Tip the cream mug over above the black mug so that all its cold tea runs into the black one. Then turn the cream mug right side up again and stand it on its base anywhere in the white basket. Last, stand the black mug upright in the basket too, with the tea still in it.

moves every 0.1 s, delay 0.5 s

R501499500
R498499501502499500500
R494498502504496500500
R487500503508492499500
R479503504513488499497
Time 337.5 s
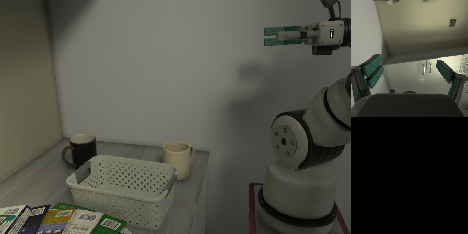C520 R554519432401507509490490401120e599489345

R468507505519484499500
R458512506523481499500
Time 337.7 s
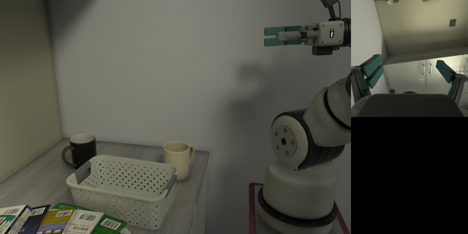C520 R554519432401507509491492401120e600489345

R453516505526480499500
R451521504528480499497
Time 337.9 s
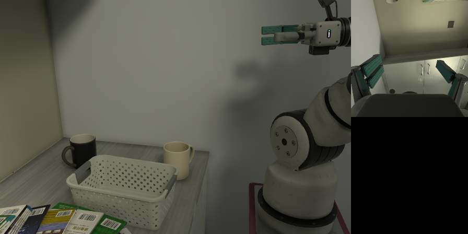C520 R551519433400507504496497400120e602488349

R451526503530480500500e486480561
R453529502531481501500e474481557
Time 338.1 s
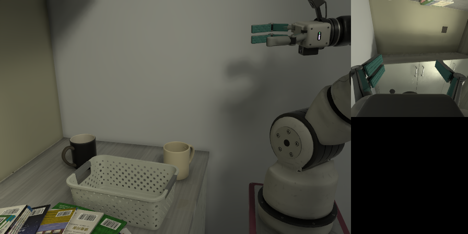C520 R542521434401509489512516402117e607485357

R457531502532482502500
R462534502533482502500
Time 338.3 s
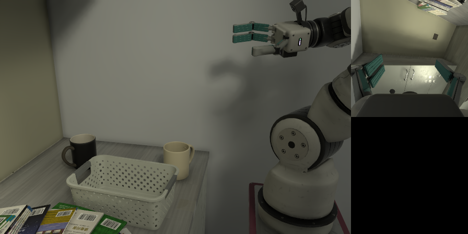C520 R534524435403512479524530408117e609481370

R469535503533483502500
R474535504534483503496
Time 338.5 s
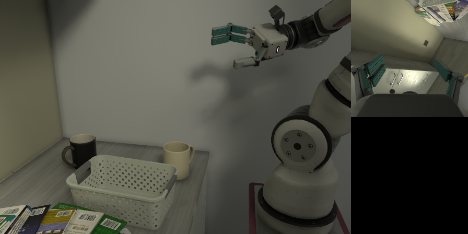C520 R521531436408520465540553426114e606476384

R480534506534483504500
R484534508535483504497
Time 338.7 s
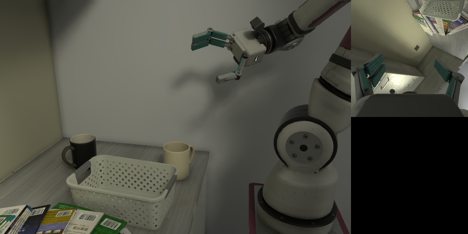C520 R514536437412526460547566441114e598472395

R489533511535483503500
R494532513534483503500
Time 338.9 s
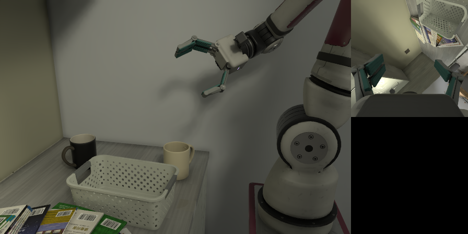C520 R505546437419538455553581473114e587469402

R499530515534482503500
R502529516533482502500
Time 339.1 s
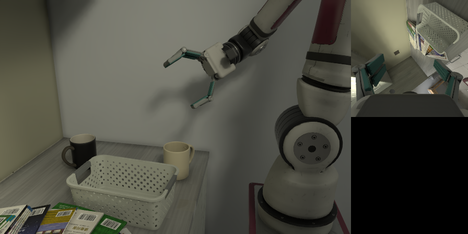C520 R502552439422545455552585494110e576468405

R505527518533482501500
R507526519533481500496
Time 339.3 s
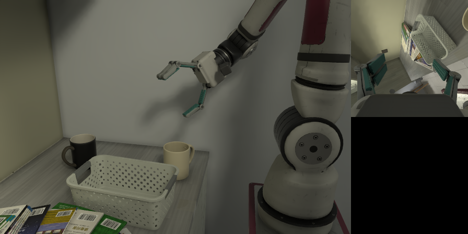C520 R499559441427554459549584523109e569467406

R509524520532480499500
R510523520531480497500
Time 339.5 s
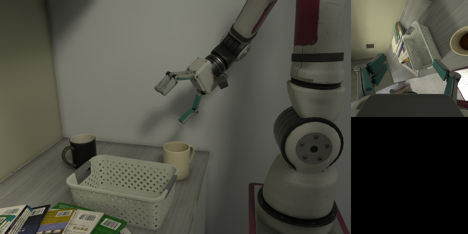C520 R499568445432565466540572557109e563468407

R511520519528482497500
R510515516523484497500
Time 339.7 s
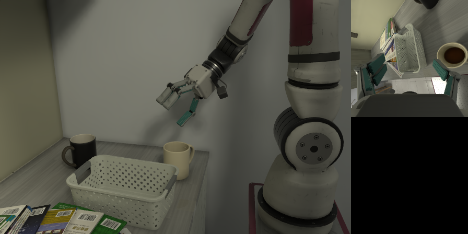C520 R499573448435570471533560573109e560468407

R508510512517488497500
R505506507512492497500
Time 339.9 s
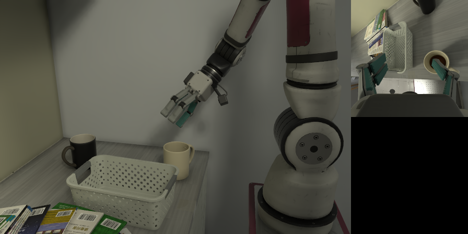C520 R501579452439577480521540589105e557468408

R503503504507496498500
hold
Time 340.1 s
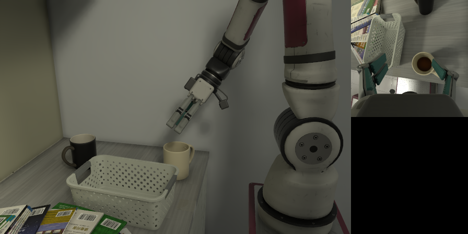C520 R503583457443582489508519598105e556468408

hold
hold
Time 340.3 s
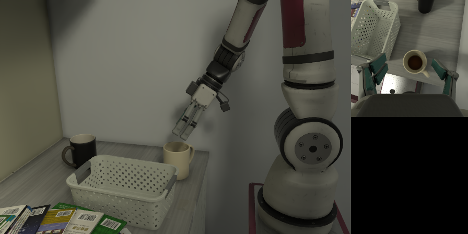C520 R505586460446584494499506600105e555469408

hold
hold
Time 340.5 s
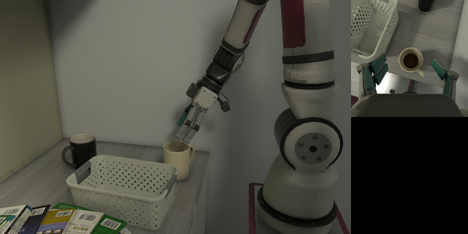C520 R505587461448585498495500600105e555468408

R501497499
hold
hold
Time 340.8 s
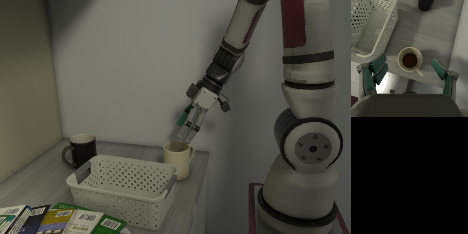C520 R505587461448585498495500600105e555468408

hold
Re493500500
R500499500
R500500500e486497502
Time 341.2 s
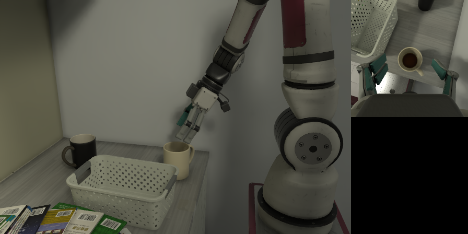C520 R505587461448585498495500600105e556468408

Re481495503
R501499499500500501500e478494504
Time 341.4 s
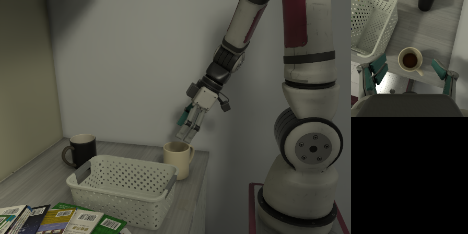C520 R505587460448585498495500600105e556468408

Re477494506
Re477493507
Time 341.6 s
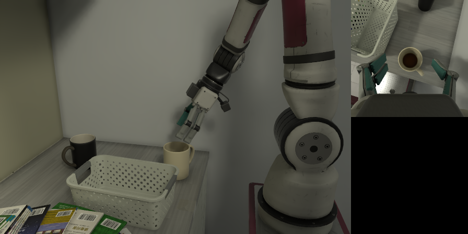C520 R505587460448585497495500600105e554468408

R500500500e478494508
Re479495508
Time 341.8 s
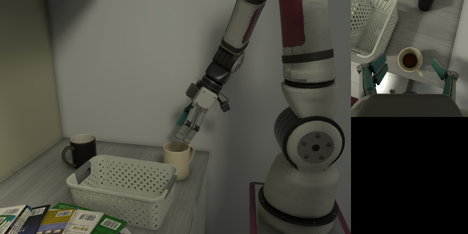C520 R505587461448585498495500600105e550467408

Re482495508
Re484496507
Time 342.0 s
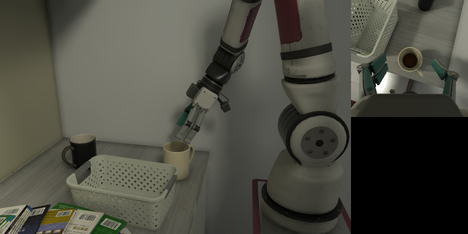C520 R505587460448585497495500600105e545465409

R501499499e486497506
Re488498506
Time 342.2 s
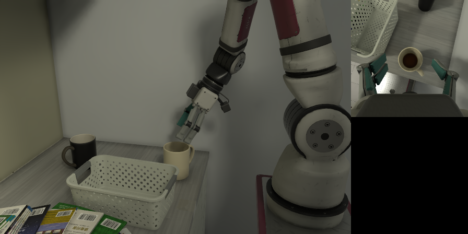C520 R505587461448585498495500600105e541464411

Re490498505
R501498499e493498504
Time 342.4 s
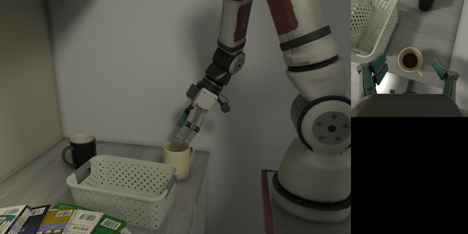C520 R505587461448585498495500600105e537463413

R501499499e496499503
Re497500502
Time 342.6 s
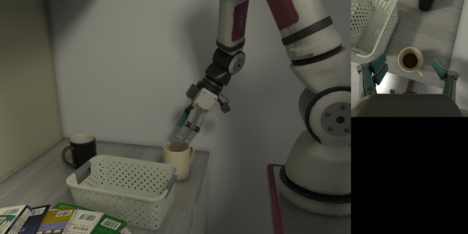C520 R505587461448585498495500600105e534462414

hold
R502497499e500499500
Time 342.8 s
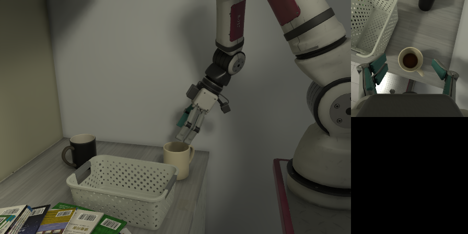C520 R505587461448585498495500600105e531461415

R501498499
hold
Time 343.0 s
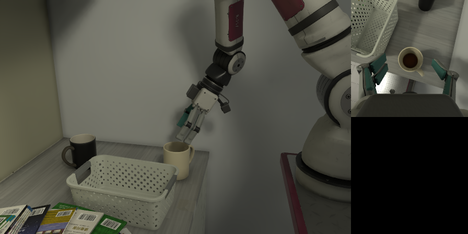C520 R505587461448585498495500600105e530461416

hold
hold
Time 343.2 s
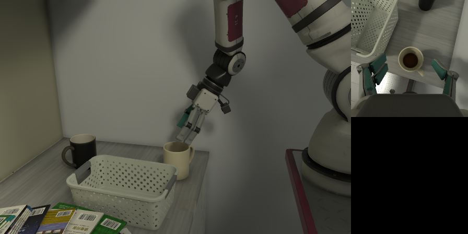C520 R505587461448585498495500600105e530461416

hold
hold
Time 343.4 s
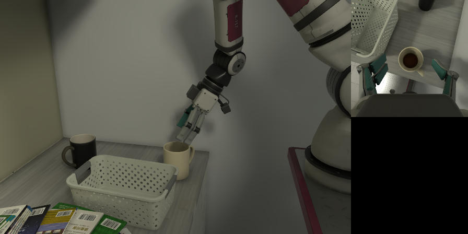C520 R505587460448585498495500600105e530461416

R500503500
R498508500499500501500
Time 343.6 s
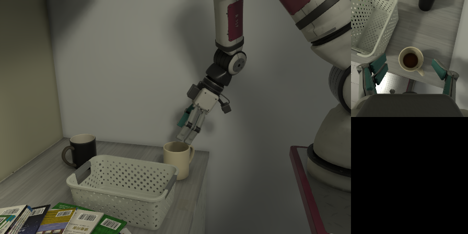C520 R505587460448585498495499600105e530461416

R495517501499500502500
R494523501500500503500
R492526501500500503500
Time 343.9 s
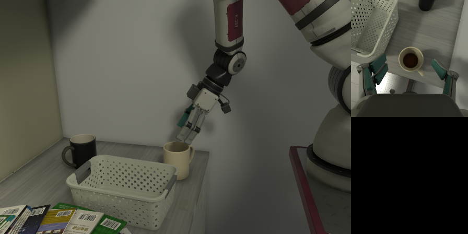C520 R505587460448585498495499600105e530461416

R492525501499500503500
R494522500
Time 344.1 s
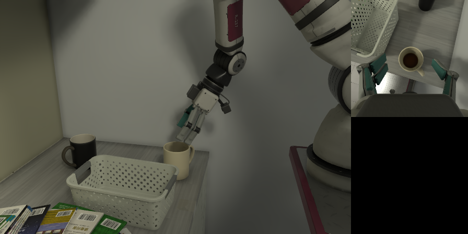C520 R505588460447585498495500600105e528463417

R496517500500500502500
R497511500
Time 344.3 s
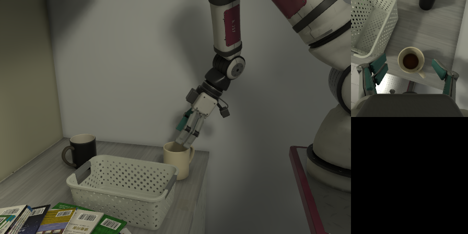C520 R504593461446584497495500600105e524468420

R499505500500500500460
R499501499500500500460
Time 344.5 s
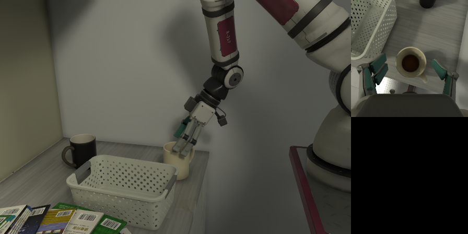C520 R502599461444583497495500600105e519474423

R500500499500500500460
R500499500500500500460
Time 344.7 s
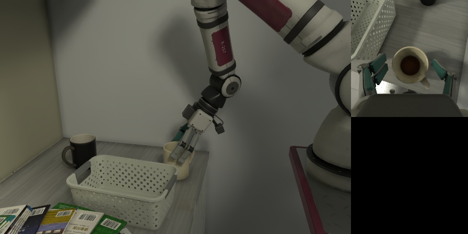C520 R500604461443582496495501600105e517478425

R501499499500500500490
R501499499500500500490
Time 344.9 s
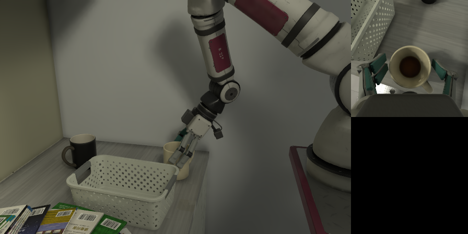C520 R500606461442582496495501600105e516480426

R501499499500500500490
hold
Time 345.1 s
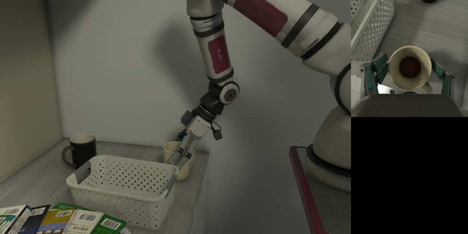C520 R499606461442582496495501600078e515480426

hold
R501493500
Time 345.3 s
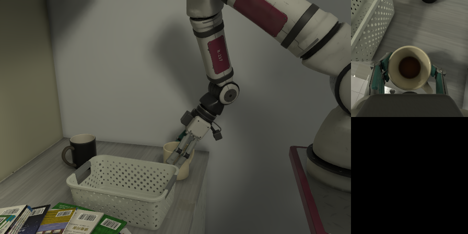C520 R499606461442582496495501600078e515480426

R500485500
R498472501
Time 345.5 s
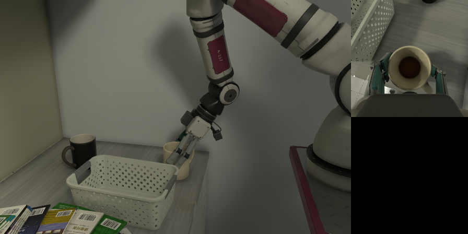C520 R499606461442582496495501600078e515480426

R495462503501499499500
R486458506501497499500
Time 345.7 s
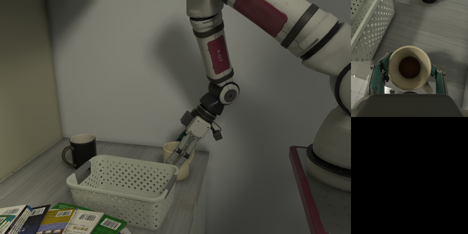C520 R499606461442582497495500600078e515480426

R476461510502496498500
R467465515503495497500
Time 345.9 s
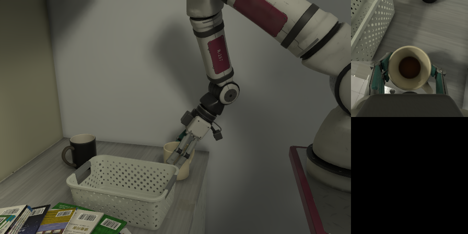C520 R499605461442582496495501600078e517478425

R460470517503493497500
R454477520504492497500e490506491
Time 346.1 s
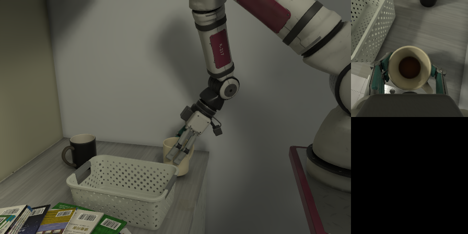C520 R498596462443582496494500600078e521471421

R452485521504493497500e481515495
R450492521504493497500e477524501
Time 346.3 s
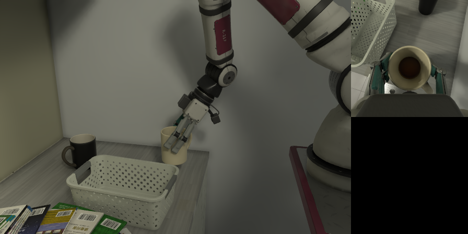C520 R495590463444583496492500600078e526465418

R448497523505492496500e474530505
R448500523505491496500e474534508
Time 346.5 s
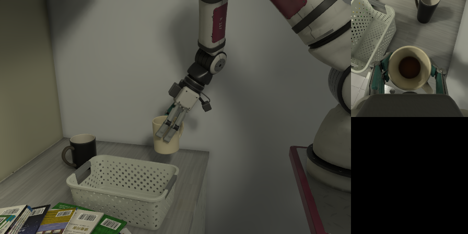C520 R485582468447585495486498599078e527464415

R449501522504492497500e476537512
R453499521504492497500e479538515
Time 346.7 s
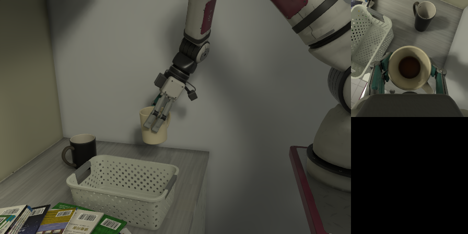C520 R477579472450586494481496598078e522467414

R457500519504493497500e483537516
R468500514503495499500e489529514
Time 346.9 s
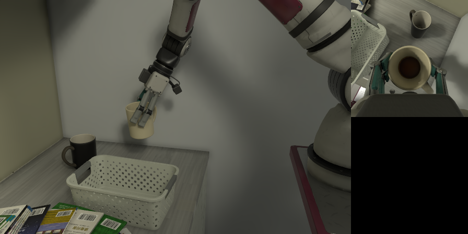C520 R463578478454589494474493596078e517474415

R481498509502497500500
R492497504
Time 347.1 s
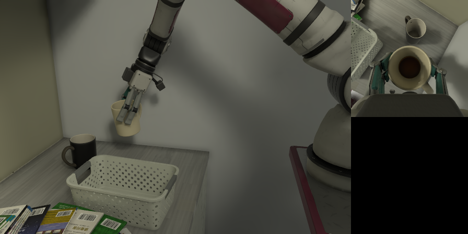C520 R455579482457590494469492595078e511482418

hold
R501497500
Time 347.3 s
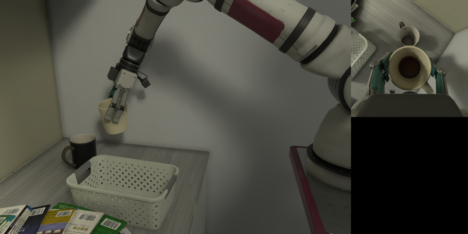C520 R444579487461592494463490592078e507491421

hold
hold
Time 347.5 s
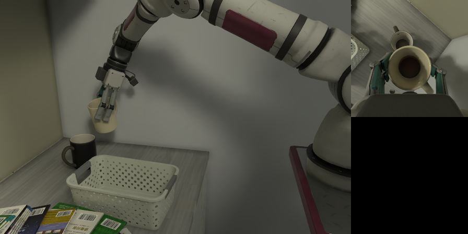C520 R438579489462592494460489591078e506495423

R501499499503498498500
R499501499506497495500
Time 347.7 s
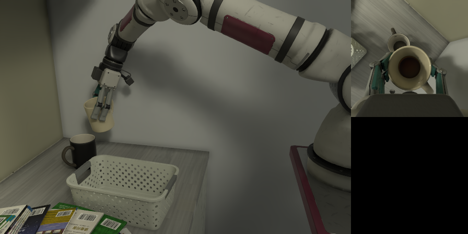C520 R437579490462592495459488591078e506496424

R497505497510495491500
R496508496514492488500
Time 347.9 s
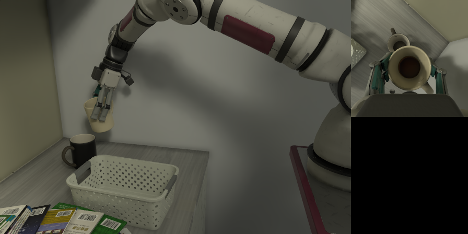C520 R437579490462592495459488591078e506496424

R495509495517491486500
R494508494519490484500
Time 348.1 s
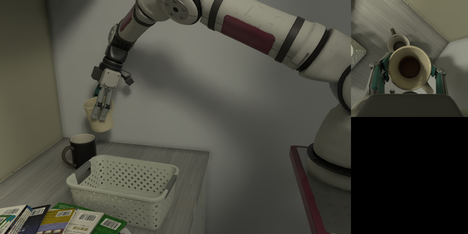C520 R437579490462592495459488590078e505496423

R494507493520491484500
R495506494519491485500
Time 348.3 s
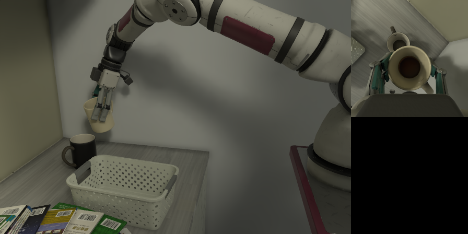C520 R436580490467594499456485589078e503498421

R496504494518492485500e488530473
R497503496518493485500e491531476
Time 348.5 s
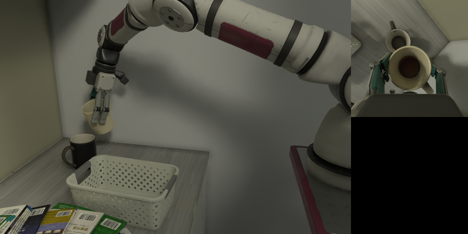C520 R435583489476597508448481583078e500503416

R497502496518493486500e493530478
R499500498518493486500
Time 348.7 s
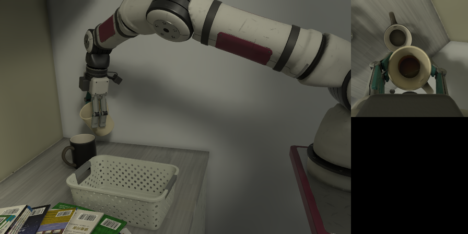C520 R433585488487597520440476576078e497508410

R499500499518493487500
R500500500518493487500
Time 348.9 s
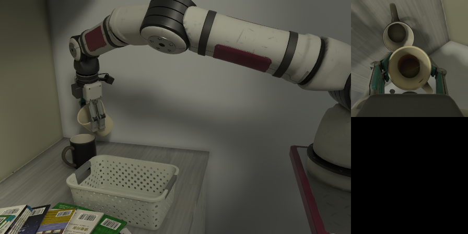C520 R432586487499593536431473567078e494515404

R500498500519494487500
R500497500519495487500
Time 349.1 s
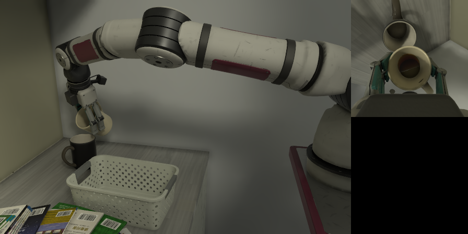C520 R431587486507587549425473560078e493521400

R500496499519495487500
R500496498519495487500
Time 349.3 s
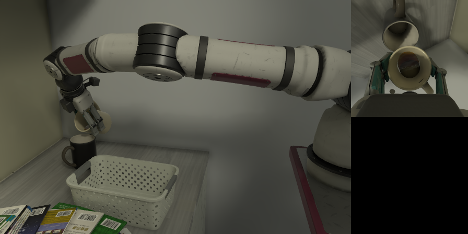C520 R430587485512581558420473554078e492527396

R499495497519495488500
R498495496518496489500
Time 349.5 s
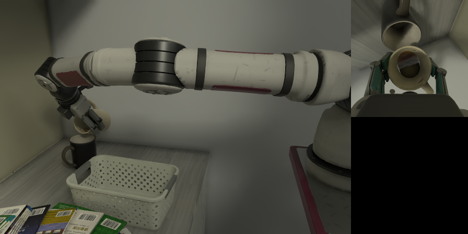C520 R430588485516571568415475546078e492534393

R499496495516497491500
R500497496514498493500
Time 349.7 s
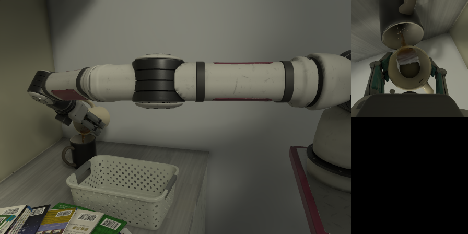C520 R429587485521555581410478538078e492540391

R500497497510498495500
R500497499506499496500
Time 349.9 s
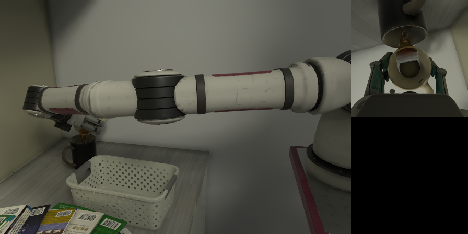C520 R429586484522541588407482532078e492547390

hold
R501498500501500500500
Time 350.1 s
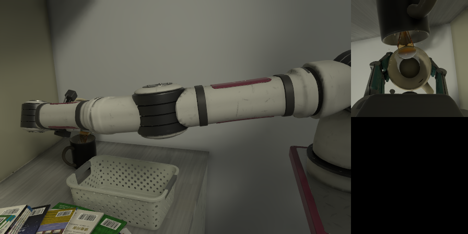C520 R428586483522531592405484528078e493553390

R501498500
hold
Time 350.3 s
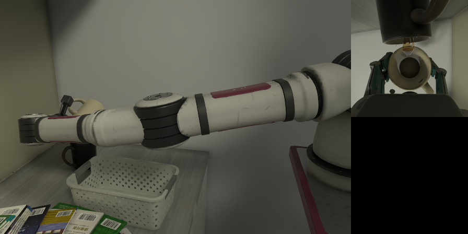C520 R428585482522521595404486525078e494556390

hold
hold
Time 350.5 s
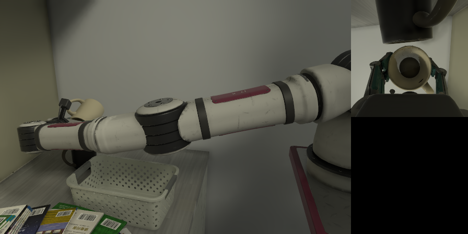C520 R427585482522517596404488525078e494557391

R501497500
R502497501
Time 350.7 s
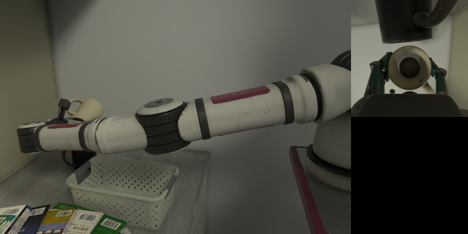C520 R427585482522517596404488524078e494557391

hold
hold
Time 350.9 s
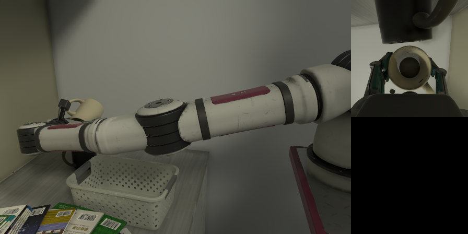C520 R427585482522517596404488524078e494557391

hold
hold
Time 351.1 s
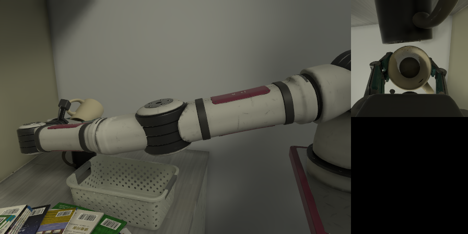C520 R427585482522517596404488524078e494557391

hold
hold
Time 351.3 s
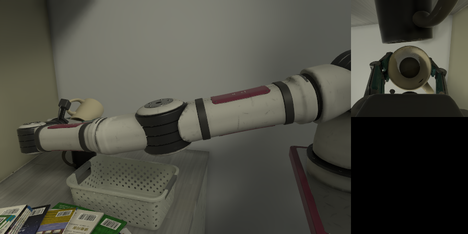C520 R428585482522517596404488524078e494557390

hold
hold
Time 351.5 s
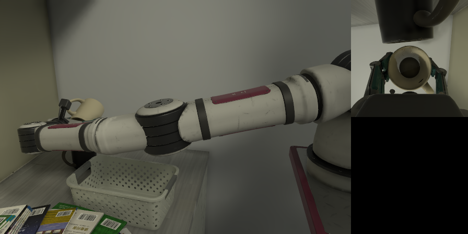C520 R428585482522517596404488524078e494557390

hold
hold
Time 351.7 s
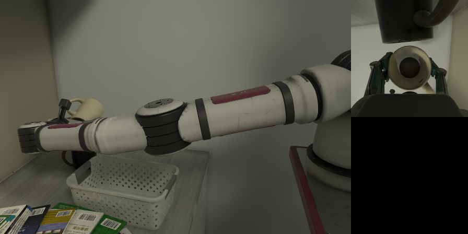C520 R428585482522517596404488524078e494557390

R501496501497501502500
R502494502493502504500
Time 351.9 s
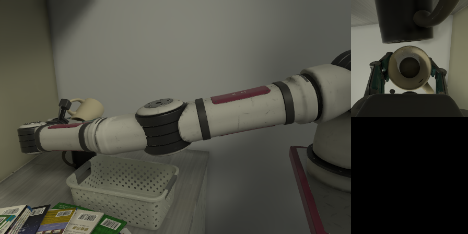C520 R428585482522517596404488524078e494557390

R503491503487503508500e497478494
R503490503482504512500
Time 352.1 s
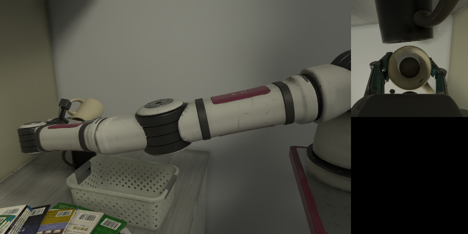C520 R428585482522517596404488524078e494557390

R504488500479506514500
R507488495479508515500
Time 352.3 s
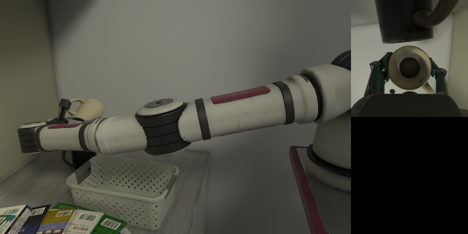C520 R428585482522518596404488525078e494556390

R511488485481511516500
R514490474482515517500
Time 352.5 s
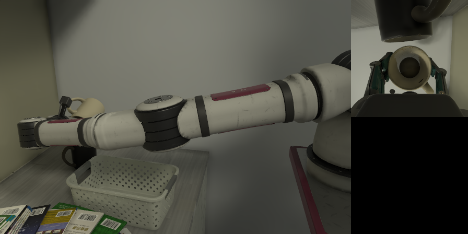C520 R428584483523526594405486527078e493552389

R516491465484518516500
R518491461486520516500e506469479
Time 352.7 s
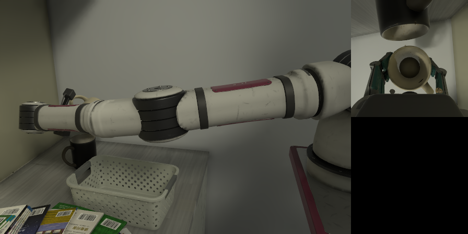C520 R429582484523546586409479535078e492543389

R518492461487520516500e508471476
R518492462487520517500e510468475
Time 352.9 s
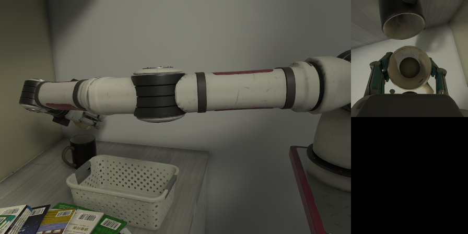C520 R432580481522561576415474546078e492533387

R516492464488520518500e512466475
R515492465489520519500e515466475
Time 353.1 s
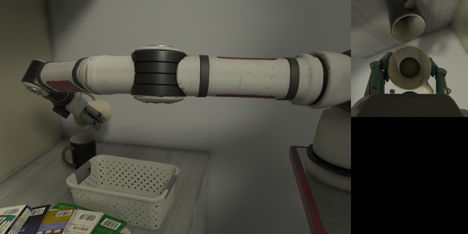C520 R434579476522571567423471556078e493525384

R514492467490519520500e517466475
R513492469491518521500e519466476
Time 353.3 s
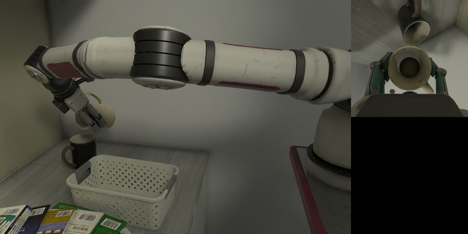C520 R438578467522580556436469570078e494518378

R510493472491517522500e521467478
R509493475491515523500e524465482
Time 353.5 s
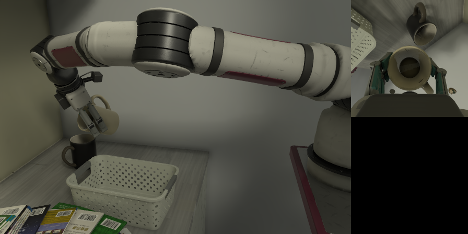C520 R442577459517588544452468582078e497510373

R507493478492513524500e525464488
R505494480492512525500e526462495
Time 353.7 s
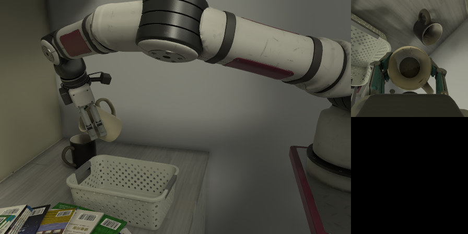C520 R445577451509593535469469590078e501503367

R505495481492511524500e525464501
R506497481493509521500
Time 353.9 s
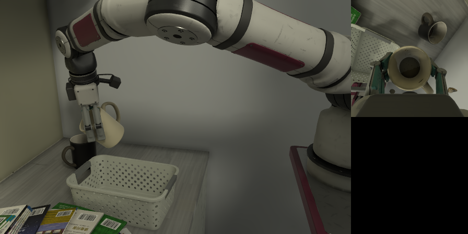C520 R447576443493596526491473596078e506495362

R508501480494507516500
R509508480495506512500
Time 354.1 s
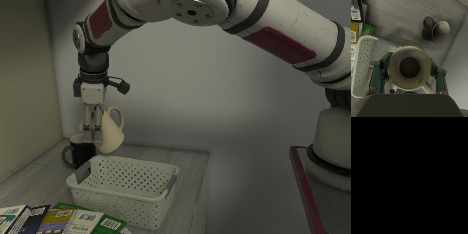C520 R448575439481596522502478597078e511487359

R508516484497504507500
R507524488498503503500
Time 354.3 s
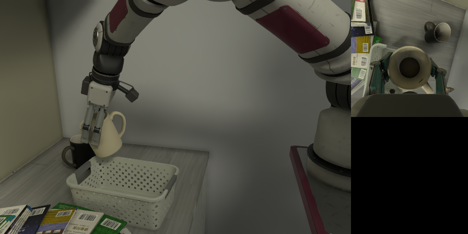C520 R449575435464592519514485598078e517479359

R504532494
R502537498
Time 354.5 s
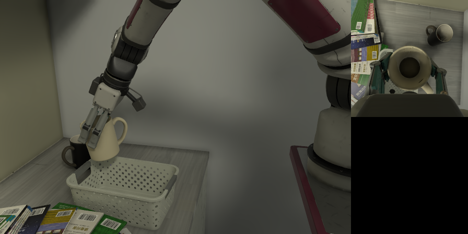C520 R450575431452586517522493597078e521474359

R502537501500500501500
R502534500
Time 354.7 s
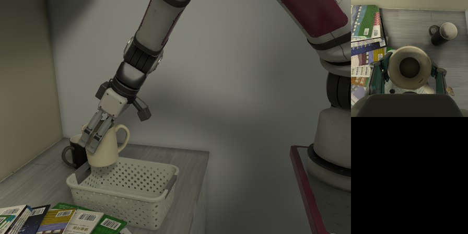C520 R452579426446582516526498596078e522475357

R502526501
R502518501
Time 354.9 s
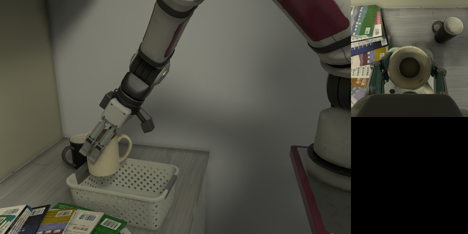C520 R453587424445582516528499596078e518480354

R502510500
R501504500
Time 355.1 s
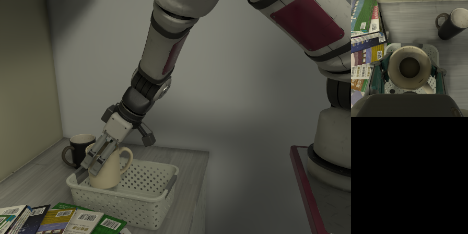C520 R453593424445582516528500596078e513489352

hold
R500500500500500499500
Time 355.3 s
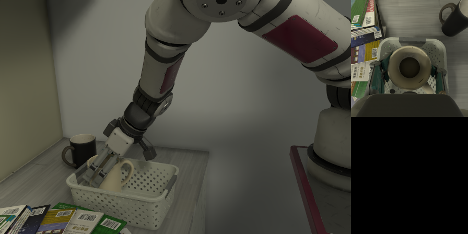C520 R453601424444582516528500596078e511496351

hold
hold
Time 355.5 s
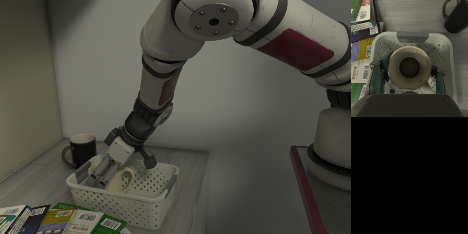C520 R453604424444582516528500596078e509499350

R501501500500500500514
hold
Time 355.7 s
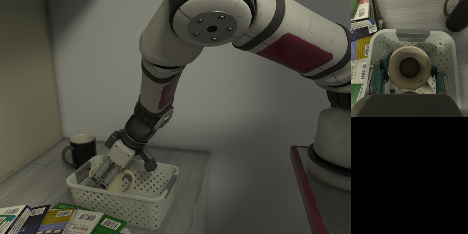C520 R453605424444581516528500596078e509499351

hold
R500498500
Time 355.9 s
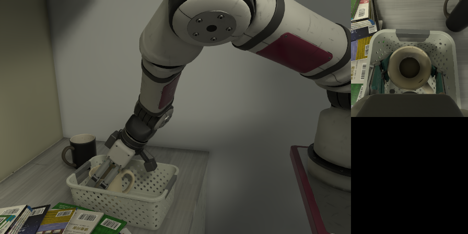C520 R453605424445582516528500596078e509498351

hold
hold
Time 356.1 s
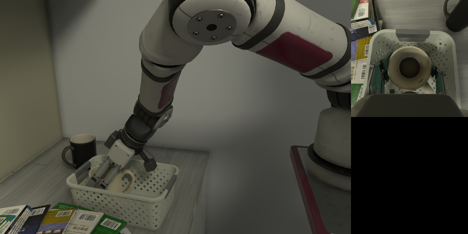C520 R453605424445582516528500596078e509498351

hold
R501493500
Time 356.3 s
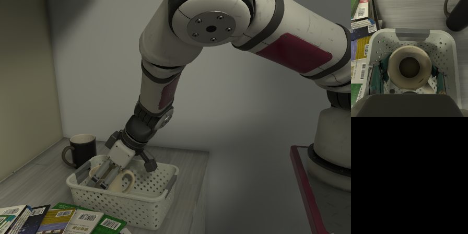C520 R453605424445582516528500596092e509499351

R502486500
R503476500
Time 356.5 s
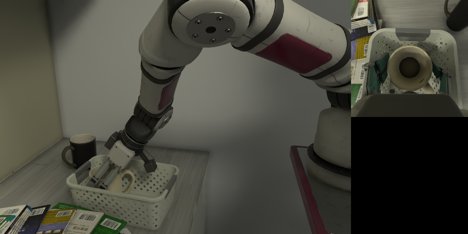C520 R453605424445582516528500596092e509499351

R503469500
R501466504500498501500
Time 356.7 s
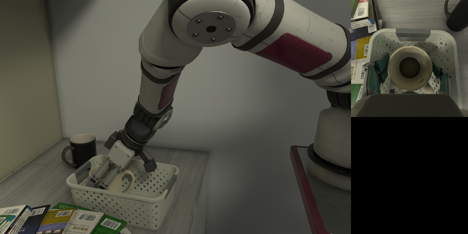C520 R453605424445582516528500596092e509499351

R497468512501496502504
R492477524501493503500
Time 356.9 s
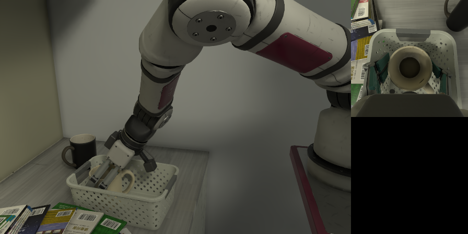C520 R453603424445582516528500596092e510496351

R486487534501490504505
R482494542501487505500
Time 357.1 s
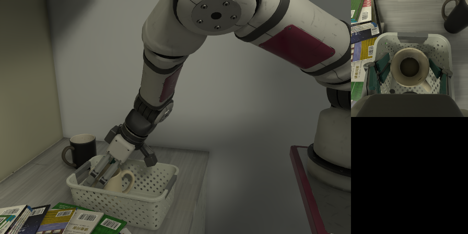C520 R454598423445582516528500596092e513490352

R480497546501486504503
R479498547501487503500
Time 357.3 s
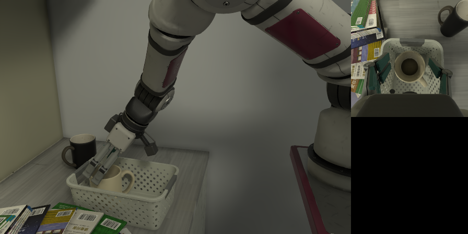C520 R454589426443581515525500597095e515485354

R479499547500488502500
R480499547500489500500
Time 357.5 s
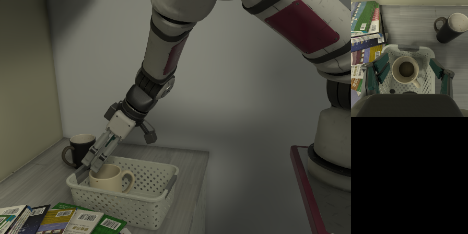C520 R452587431441580512520499598098e512486360

R480498547500489498500
R481497542499490497500
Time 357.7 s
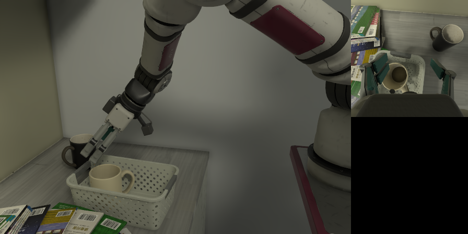C520 R447586440437578507510499600102e506489371

R484498538499492497500e494522543
R488498528499495498500e496519531
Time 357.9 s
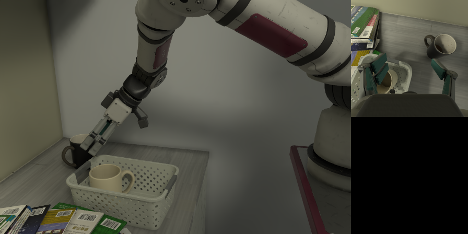C520 R442586453436577500498498600103e502493382

R493498517500497499500
R497498508500499500500
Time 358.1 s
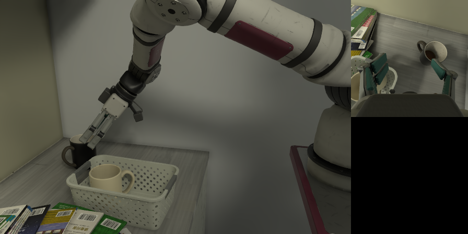C520 R437586464438578495489498599103e499497393

R499498502
hold
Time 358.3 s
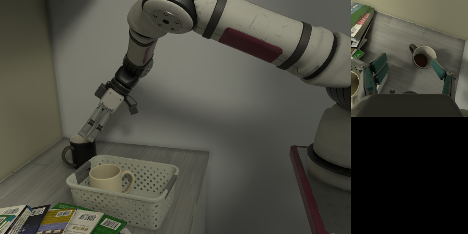C520 R434586471440579491484499599103e498502403

hold
hold
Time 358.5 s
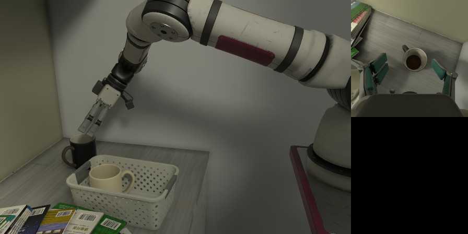C520 R432586476442580488480500598103e498505408

hold
hold
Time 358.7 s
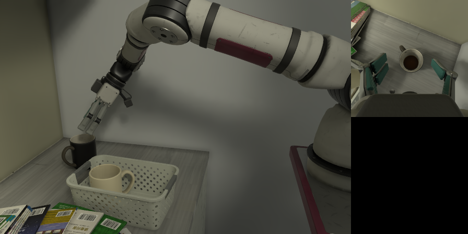C520 R432586477442581488480500598103e498505409

R500499499
hold
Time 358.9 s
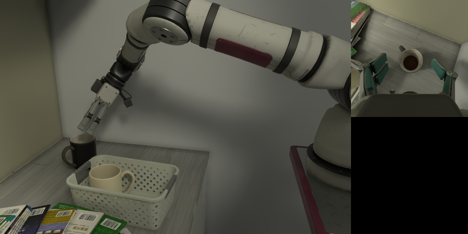C520 R431585477442580488480500598103e498505409

hold
hold
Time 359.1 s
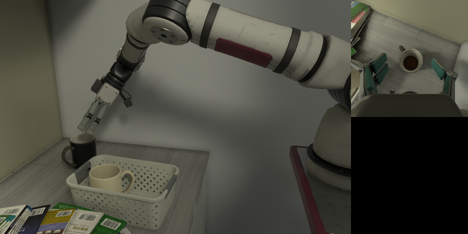C520 R431585477442580488480500598103e498505409

R500503499
R498509499
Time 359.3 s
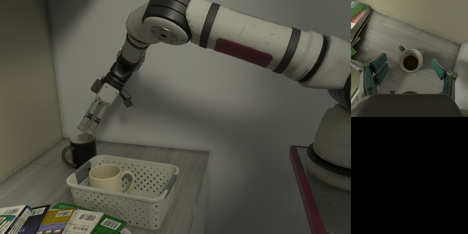C520 R431586477442580488480500598103e498505409

R495517500
R493522501
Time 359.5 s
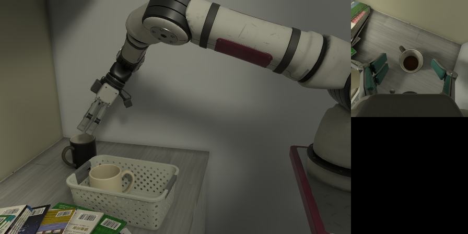C520 R431586477442580488480500598103e498505409

R492526500
R492526499e495522504
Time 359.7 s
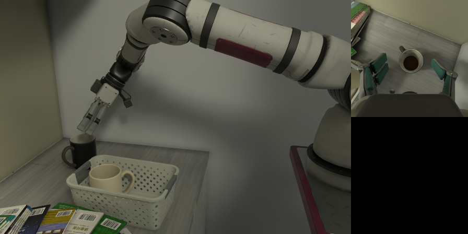C520 R431586477442580488480500598103e498506409

R493523499e496521503
R494518499
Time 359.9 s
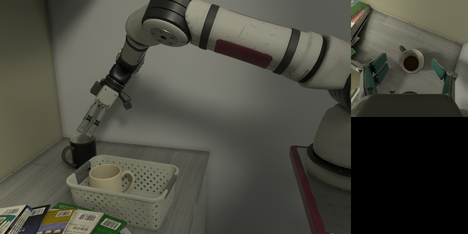C520 R430589477442581488480500598103e497508410

R497510500
R499505500500500501460
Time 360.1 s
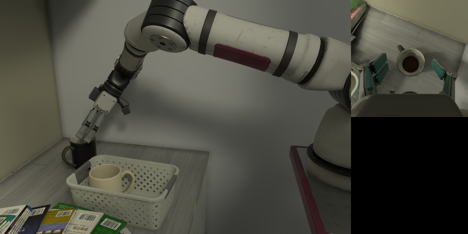C520 R428595477442581488480500598103e496512411

R500501499500500501460
R500500499500500500460
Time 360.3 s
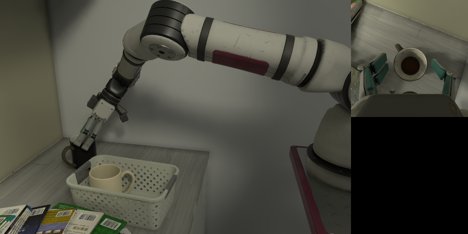C520 R426601477442581488480500598103e495517412

R500499499500500500460
R501499499500500500490
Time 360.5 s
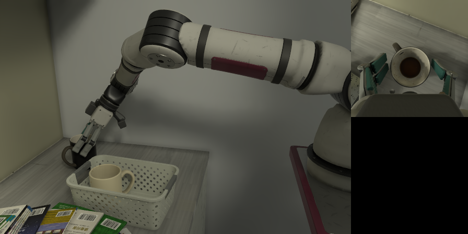C520 R425605477442581488480500598103e495519413

R500498499500500500490
R500498499500500500490
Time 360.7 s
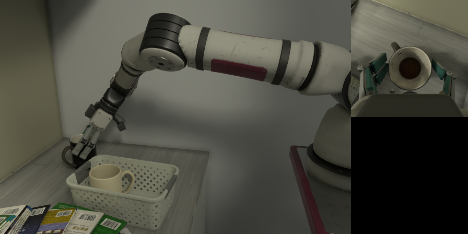C520 R425606477441580488480500598091e495520413

hold
hold
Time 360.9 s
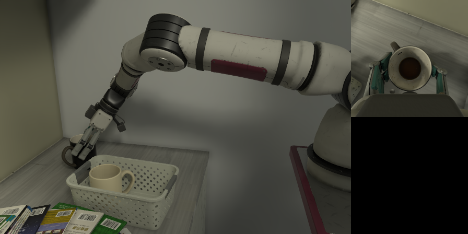C520 R425606477441580488480500598078e495520413

R500493500
R500487500500500499500
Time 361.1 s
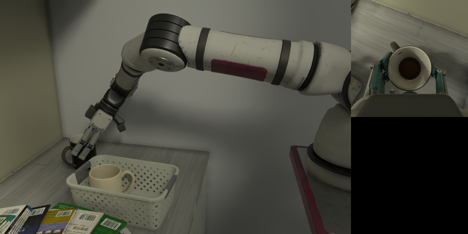C520 R425606477441580488480500598078e495520413

R500475500
R500466500e502483494
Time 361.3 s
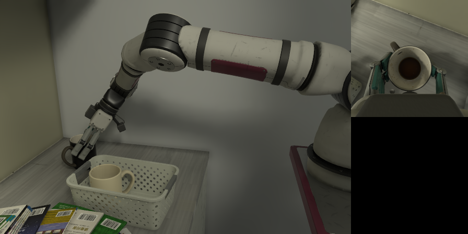C520 R425606477441580488480500598078e495520413

R501459501e503480494
R501458500e504478495
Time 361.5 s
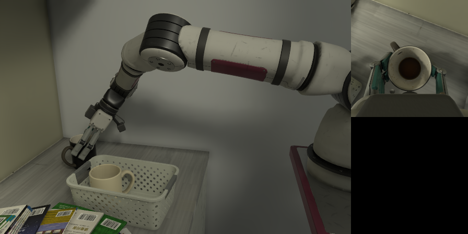C520 R425606477442580488480500598078e495519413

R500459500e505479496
R500464499
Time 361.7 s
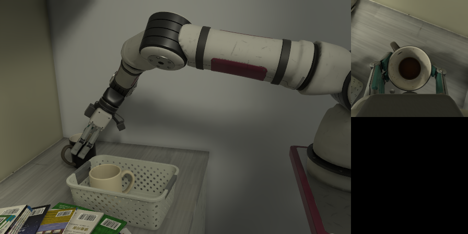C520 R424603477442581488480500598078e495517412

R501473500
R501482500
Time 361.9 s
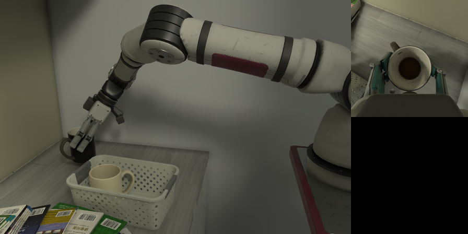C520 R424593477442581488480500598078e496512411

R500490500
hold
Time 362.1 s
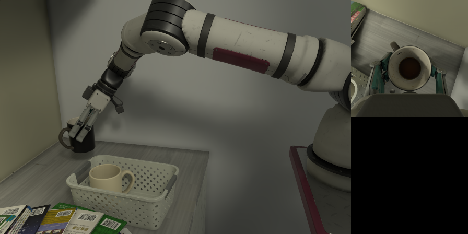C520 R425584477442581488480500598078e497508410

hold
hold
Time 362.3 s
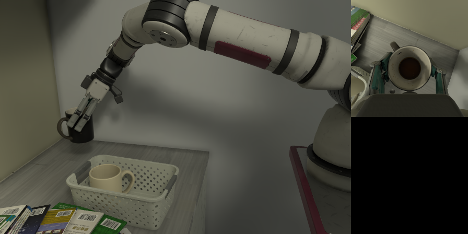C520 R425579477442581488480500598078e498504409

hold
hold
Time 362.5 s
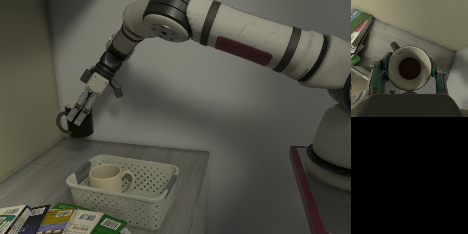C520 R425577477442581488480500598078e498503409

R502498501
hold
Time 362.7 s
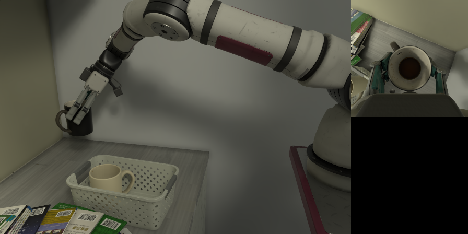C520 R424577477442581488480500598078e498503409

hold
hold
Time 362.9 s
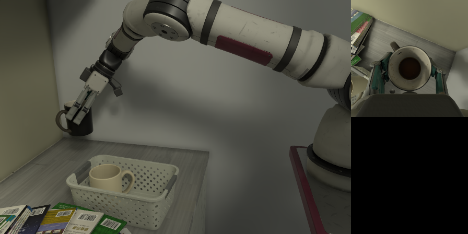C520 R424577477442581488480500598078e498503409

R505496495500501500500
R511496488501503500500
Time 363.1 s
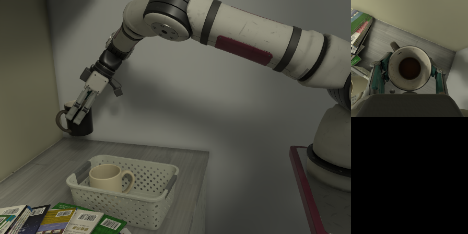C520 R425577477442581488480500598078e498503409

R520494478501506500500e503482467
R527494470500509500500e506478457
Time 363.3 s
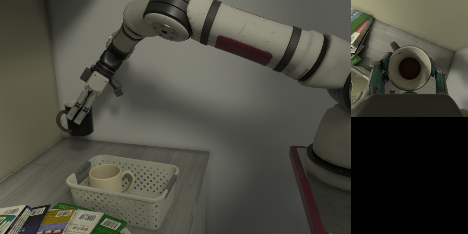C520 R425577477442581488480500598078e498503409

R532493464500510500500
R534494462500511499500
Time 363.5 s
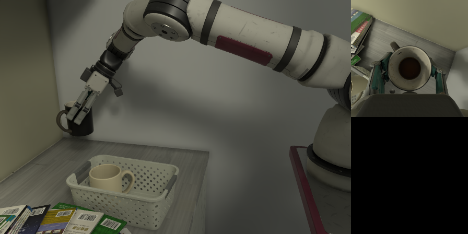C520 R425577477442581488481500598078e498503408

R537494460500511499500e518474451
R537494459500510499500e521477451
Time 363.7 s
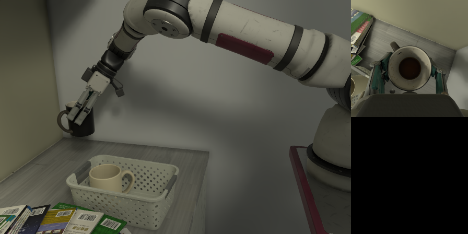C520 R428576474442581491484500599078e499499401

R537494460500509499500
R537495461500509500500
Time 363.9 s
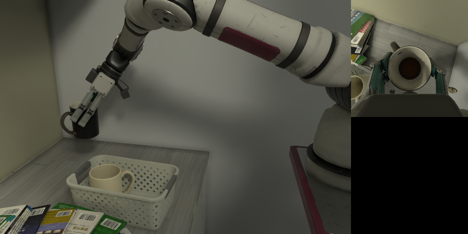C520 R436575464440580496493500600078e501493391

R536496462500508500500
R536496462500508499500e530484460
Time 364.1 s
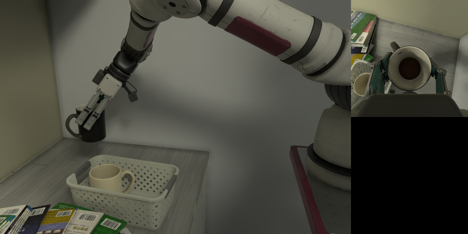C520 R441575458440580500500500600078e505487380

R535497462500507499500
R534499464501506500500
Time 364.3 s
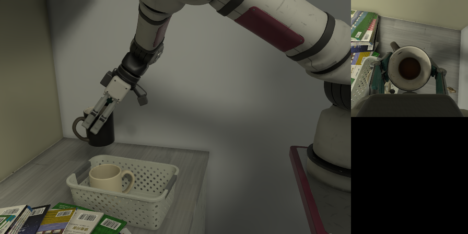C520 R451574447441580505509500600078e511482370

R529503470500504500500
R524508475500503500500
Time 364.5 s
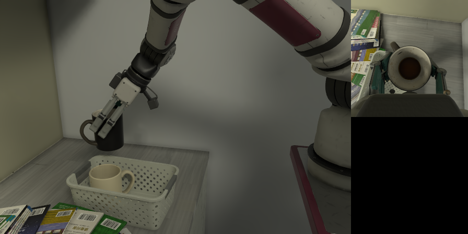C520 R457574440441580508514500599078e517477362

R518516483500502500500
R512524489
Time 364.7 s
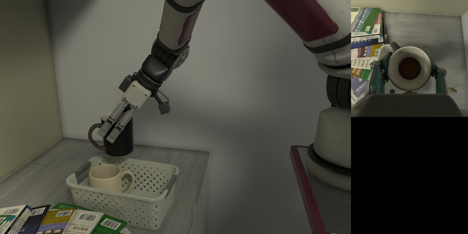C520 R465573432442580512520500598078e524474353

R507533495
R503538499500501499500
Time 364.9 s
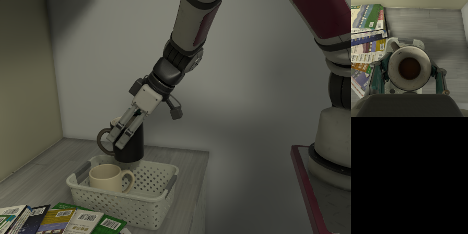C520 R472574424442580515524499597078e530473346

R502538500
R502534500
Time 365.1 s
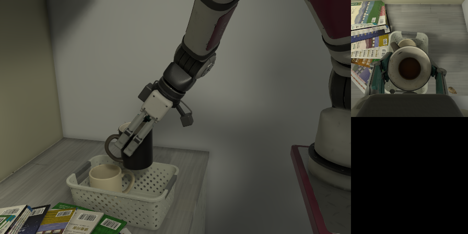C520 R476577419442580516526499597078e531476341

R502527500
R502518501
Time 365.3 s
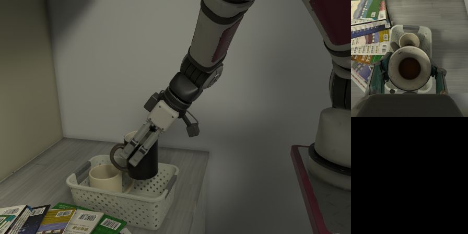C520 R478583416442580516526500597078e527483338

R502509501
R501504500
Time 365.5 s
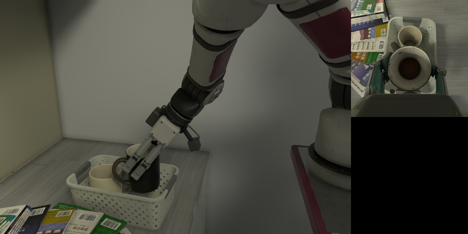C520 R478592416443580516526499596078e522493336

hold
hold
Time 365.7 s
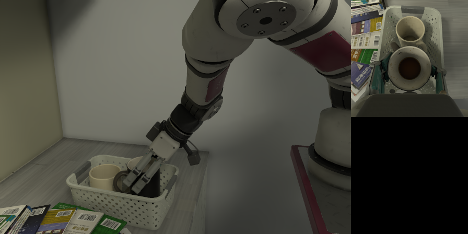C520 R478600416443580516526499596078e518500335

hold
R501499501500500501514
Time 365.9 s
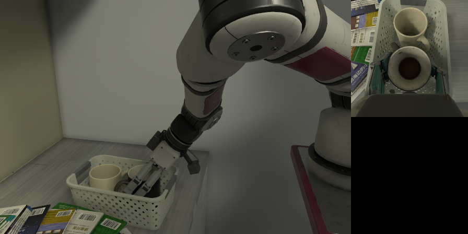C520 R478604416443580516526499596078e517504335

hold
hold
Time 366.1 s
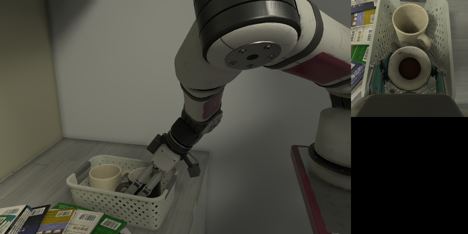C520 R478605416443580516526499596078e517504335

hold
R501495500
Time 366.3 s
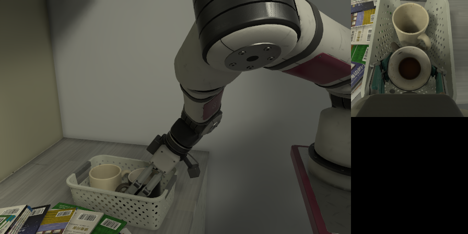C520 R478605416443580516526499596078e517504335

R502490500
R502481500
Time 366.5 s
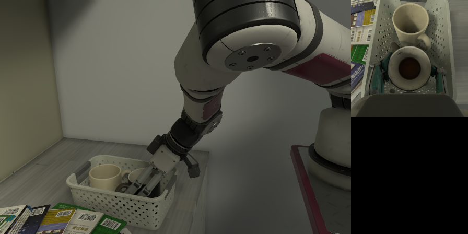C520 R478605416442580516526499596090e517505335

R502470500e513465506
R503462499499500500507e519455508
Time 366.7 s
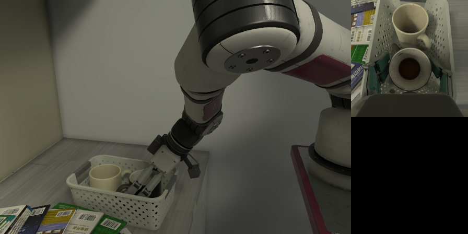C520 R478605416442580516526499596092e517505335

R503456499
R503455499500500500519
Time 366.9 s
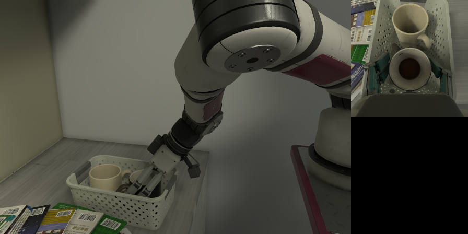C520 R479603416442580516526499596092e518503335

R502457500
R500465500500500500511
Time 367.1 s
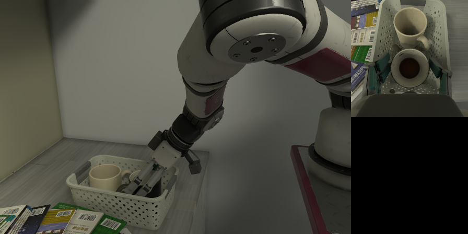C520 R479599416442580516526499596092e520496336

R500475500
R500485501
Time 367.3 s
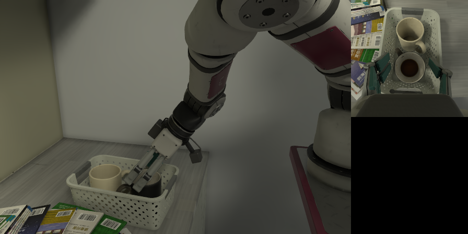C520 R480588416442580516526500596099e526485338

hold
hold
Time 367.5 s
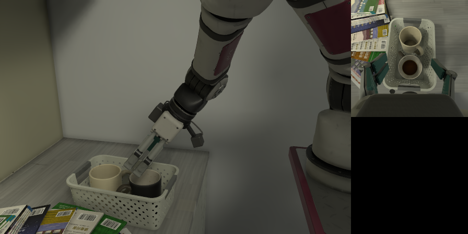C520 R480581416442580516526500596113e534475340

R500499500
hold
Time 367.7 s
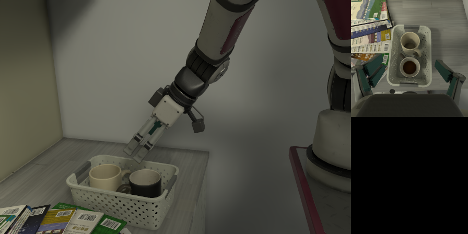C520 R480574416442580516526500596120e539469342

hold
hold
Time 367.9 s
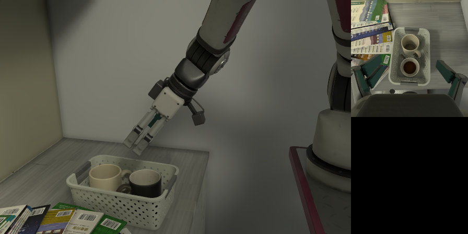C520 R480572416442580516527500596120e540467342

hold
hold
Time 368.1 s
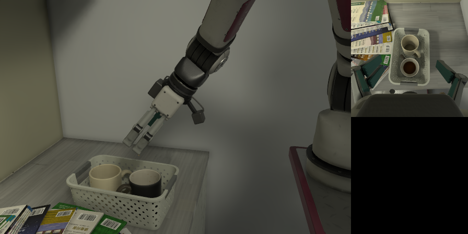C520 R480572416442580516527500596120e540468342

hold
hold
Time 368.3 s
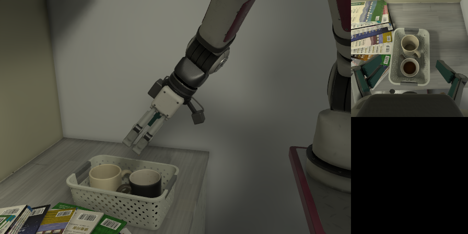C520 R480572416442580516527500596120e540468342

hold
hold
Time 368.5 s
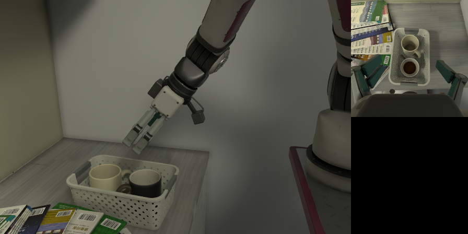C520 R480572416442580516527500596120e540468342

hold
hold
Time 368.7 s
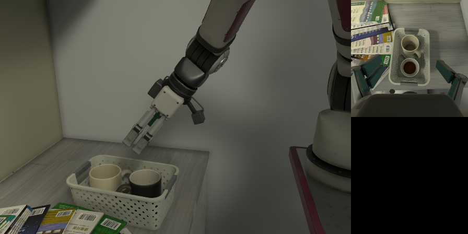C520 R480572416442580516526500596120e540468342

hold
hold
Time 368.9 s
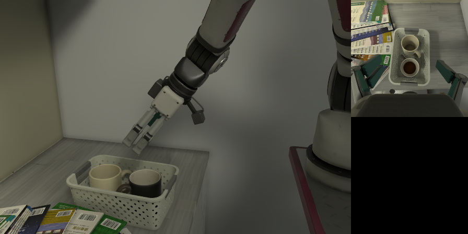C520 R480572416442580516526500596120e540468342

hold
hold
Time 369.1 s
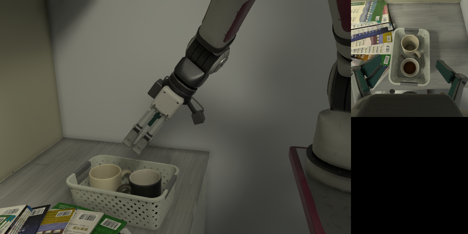C520 R480572416442580516526500596120e540468342

hold
hold
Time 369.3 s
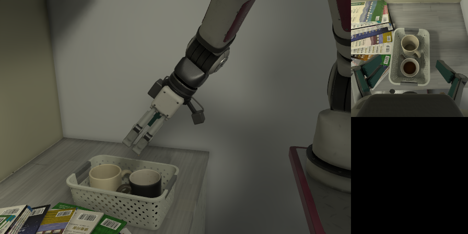C520 R480572416442580516526500596120e540468342

done
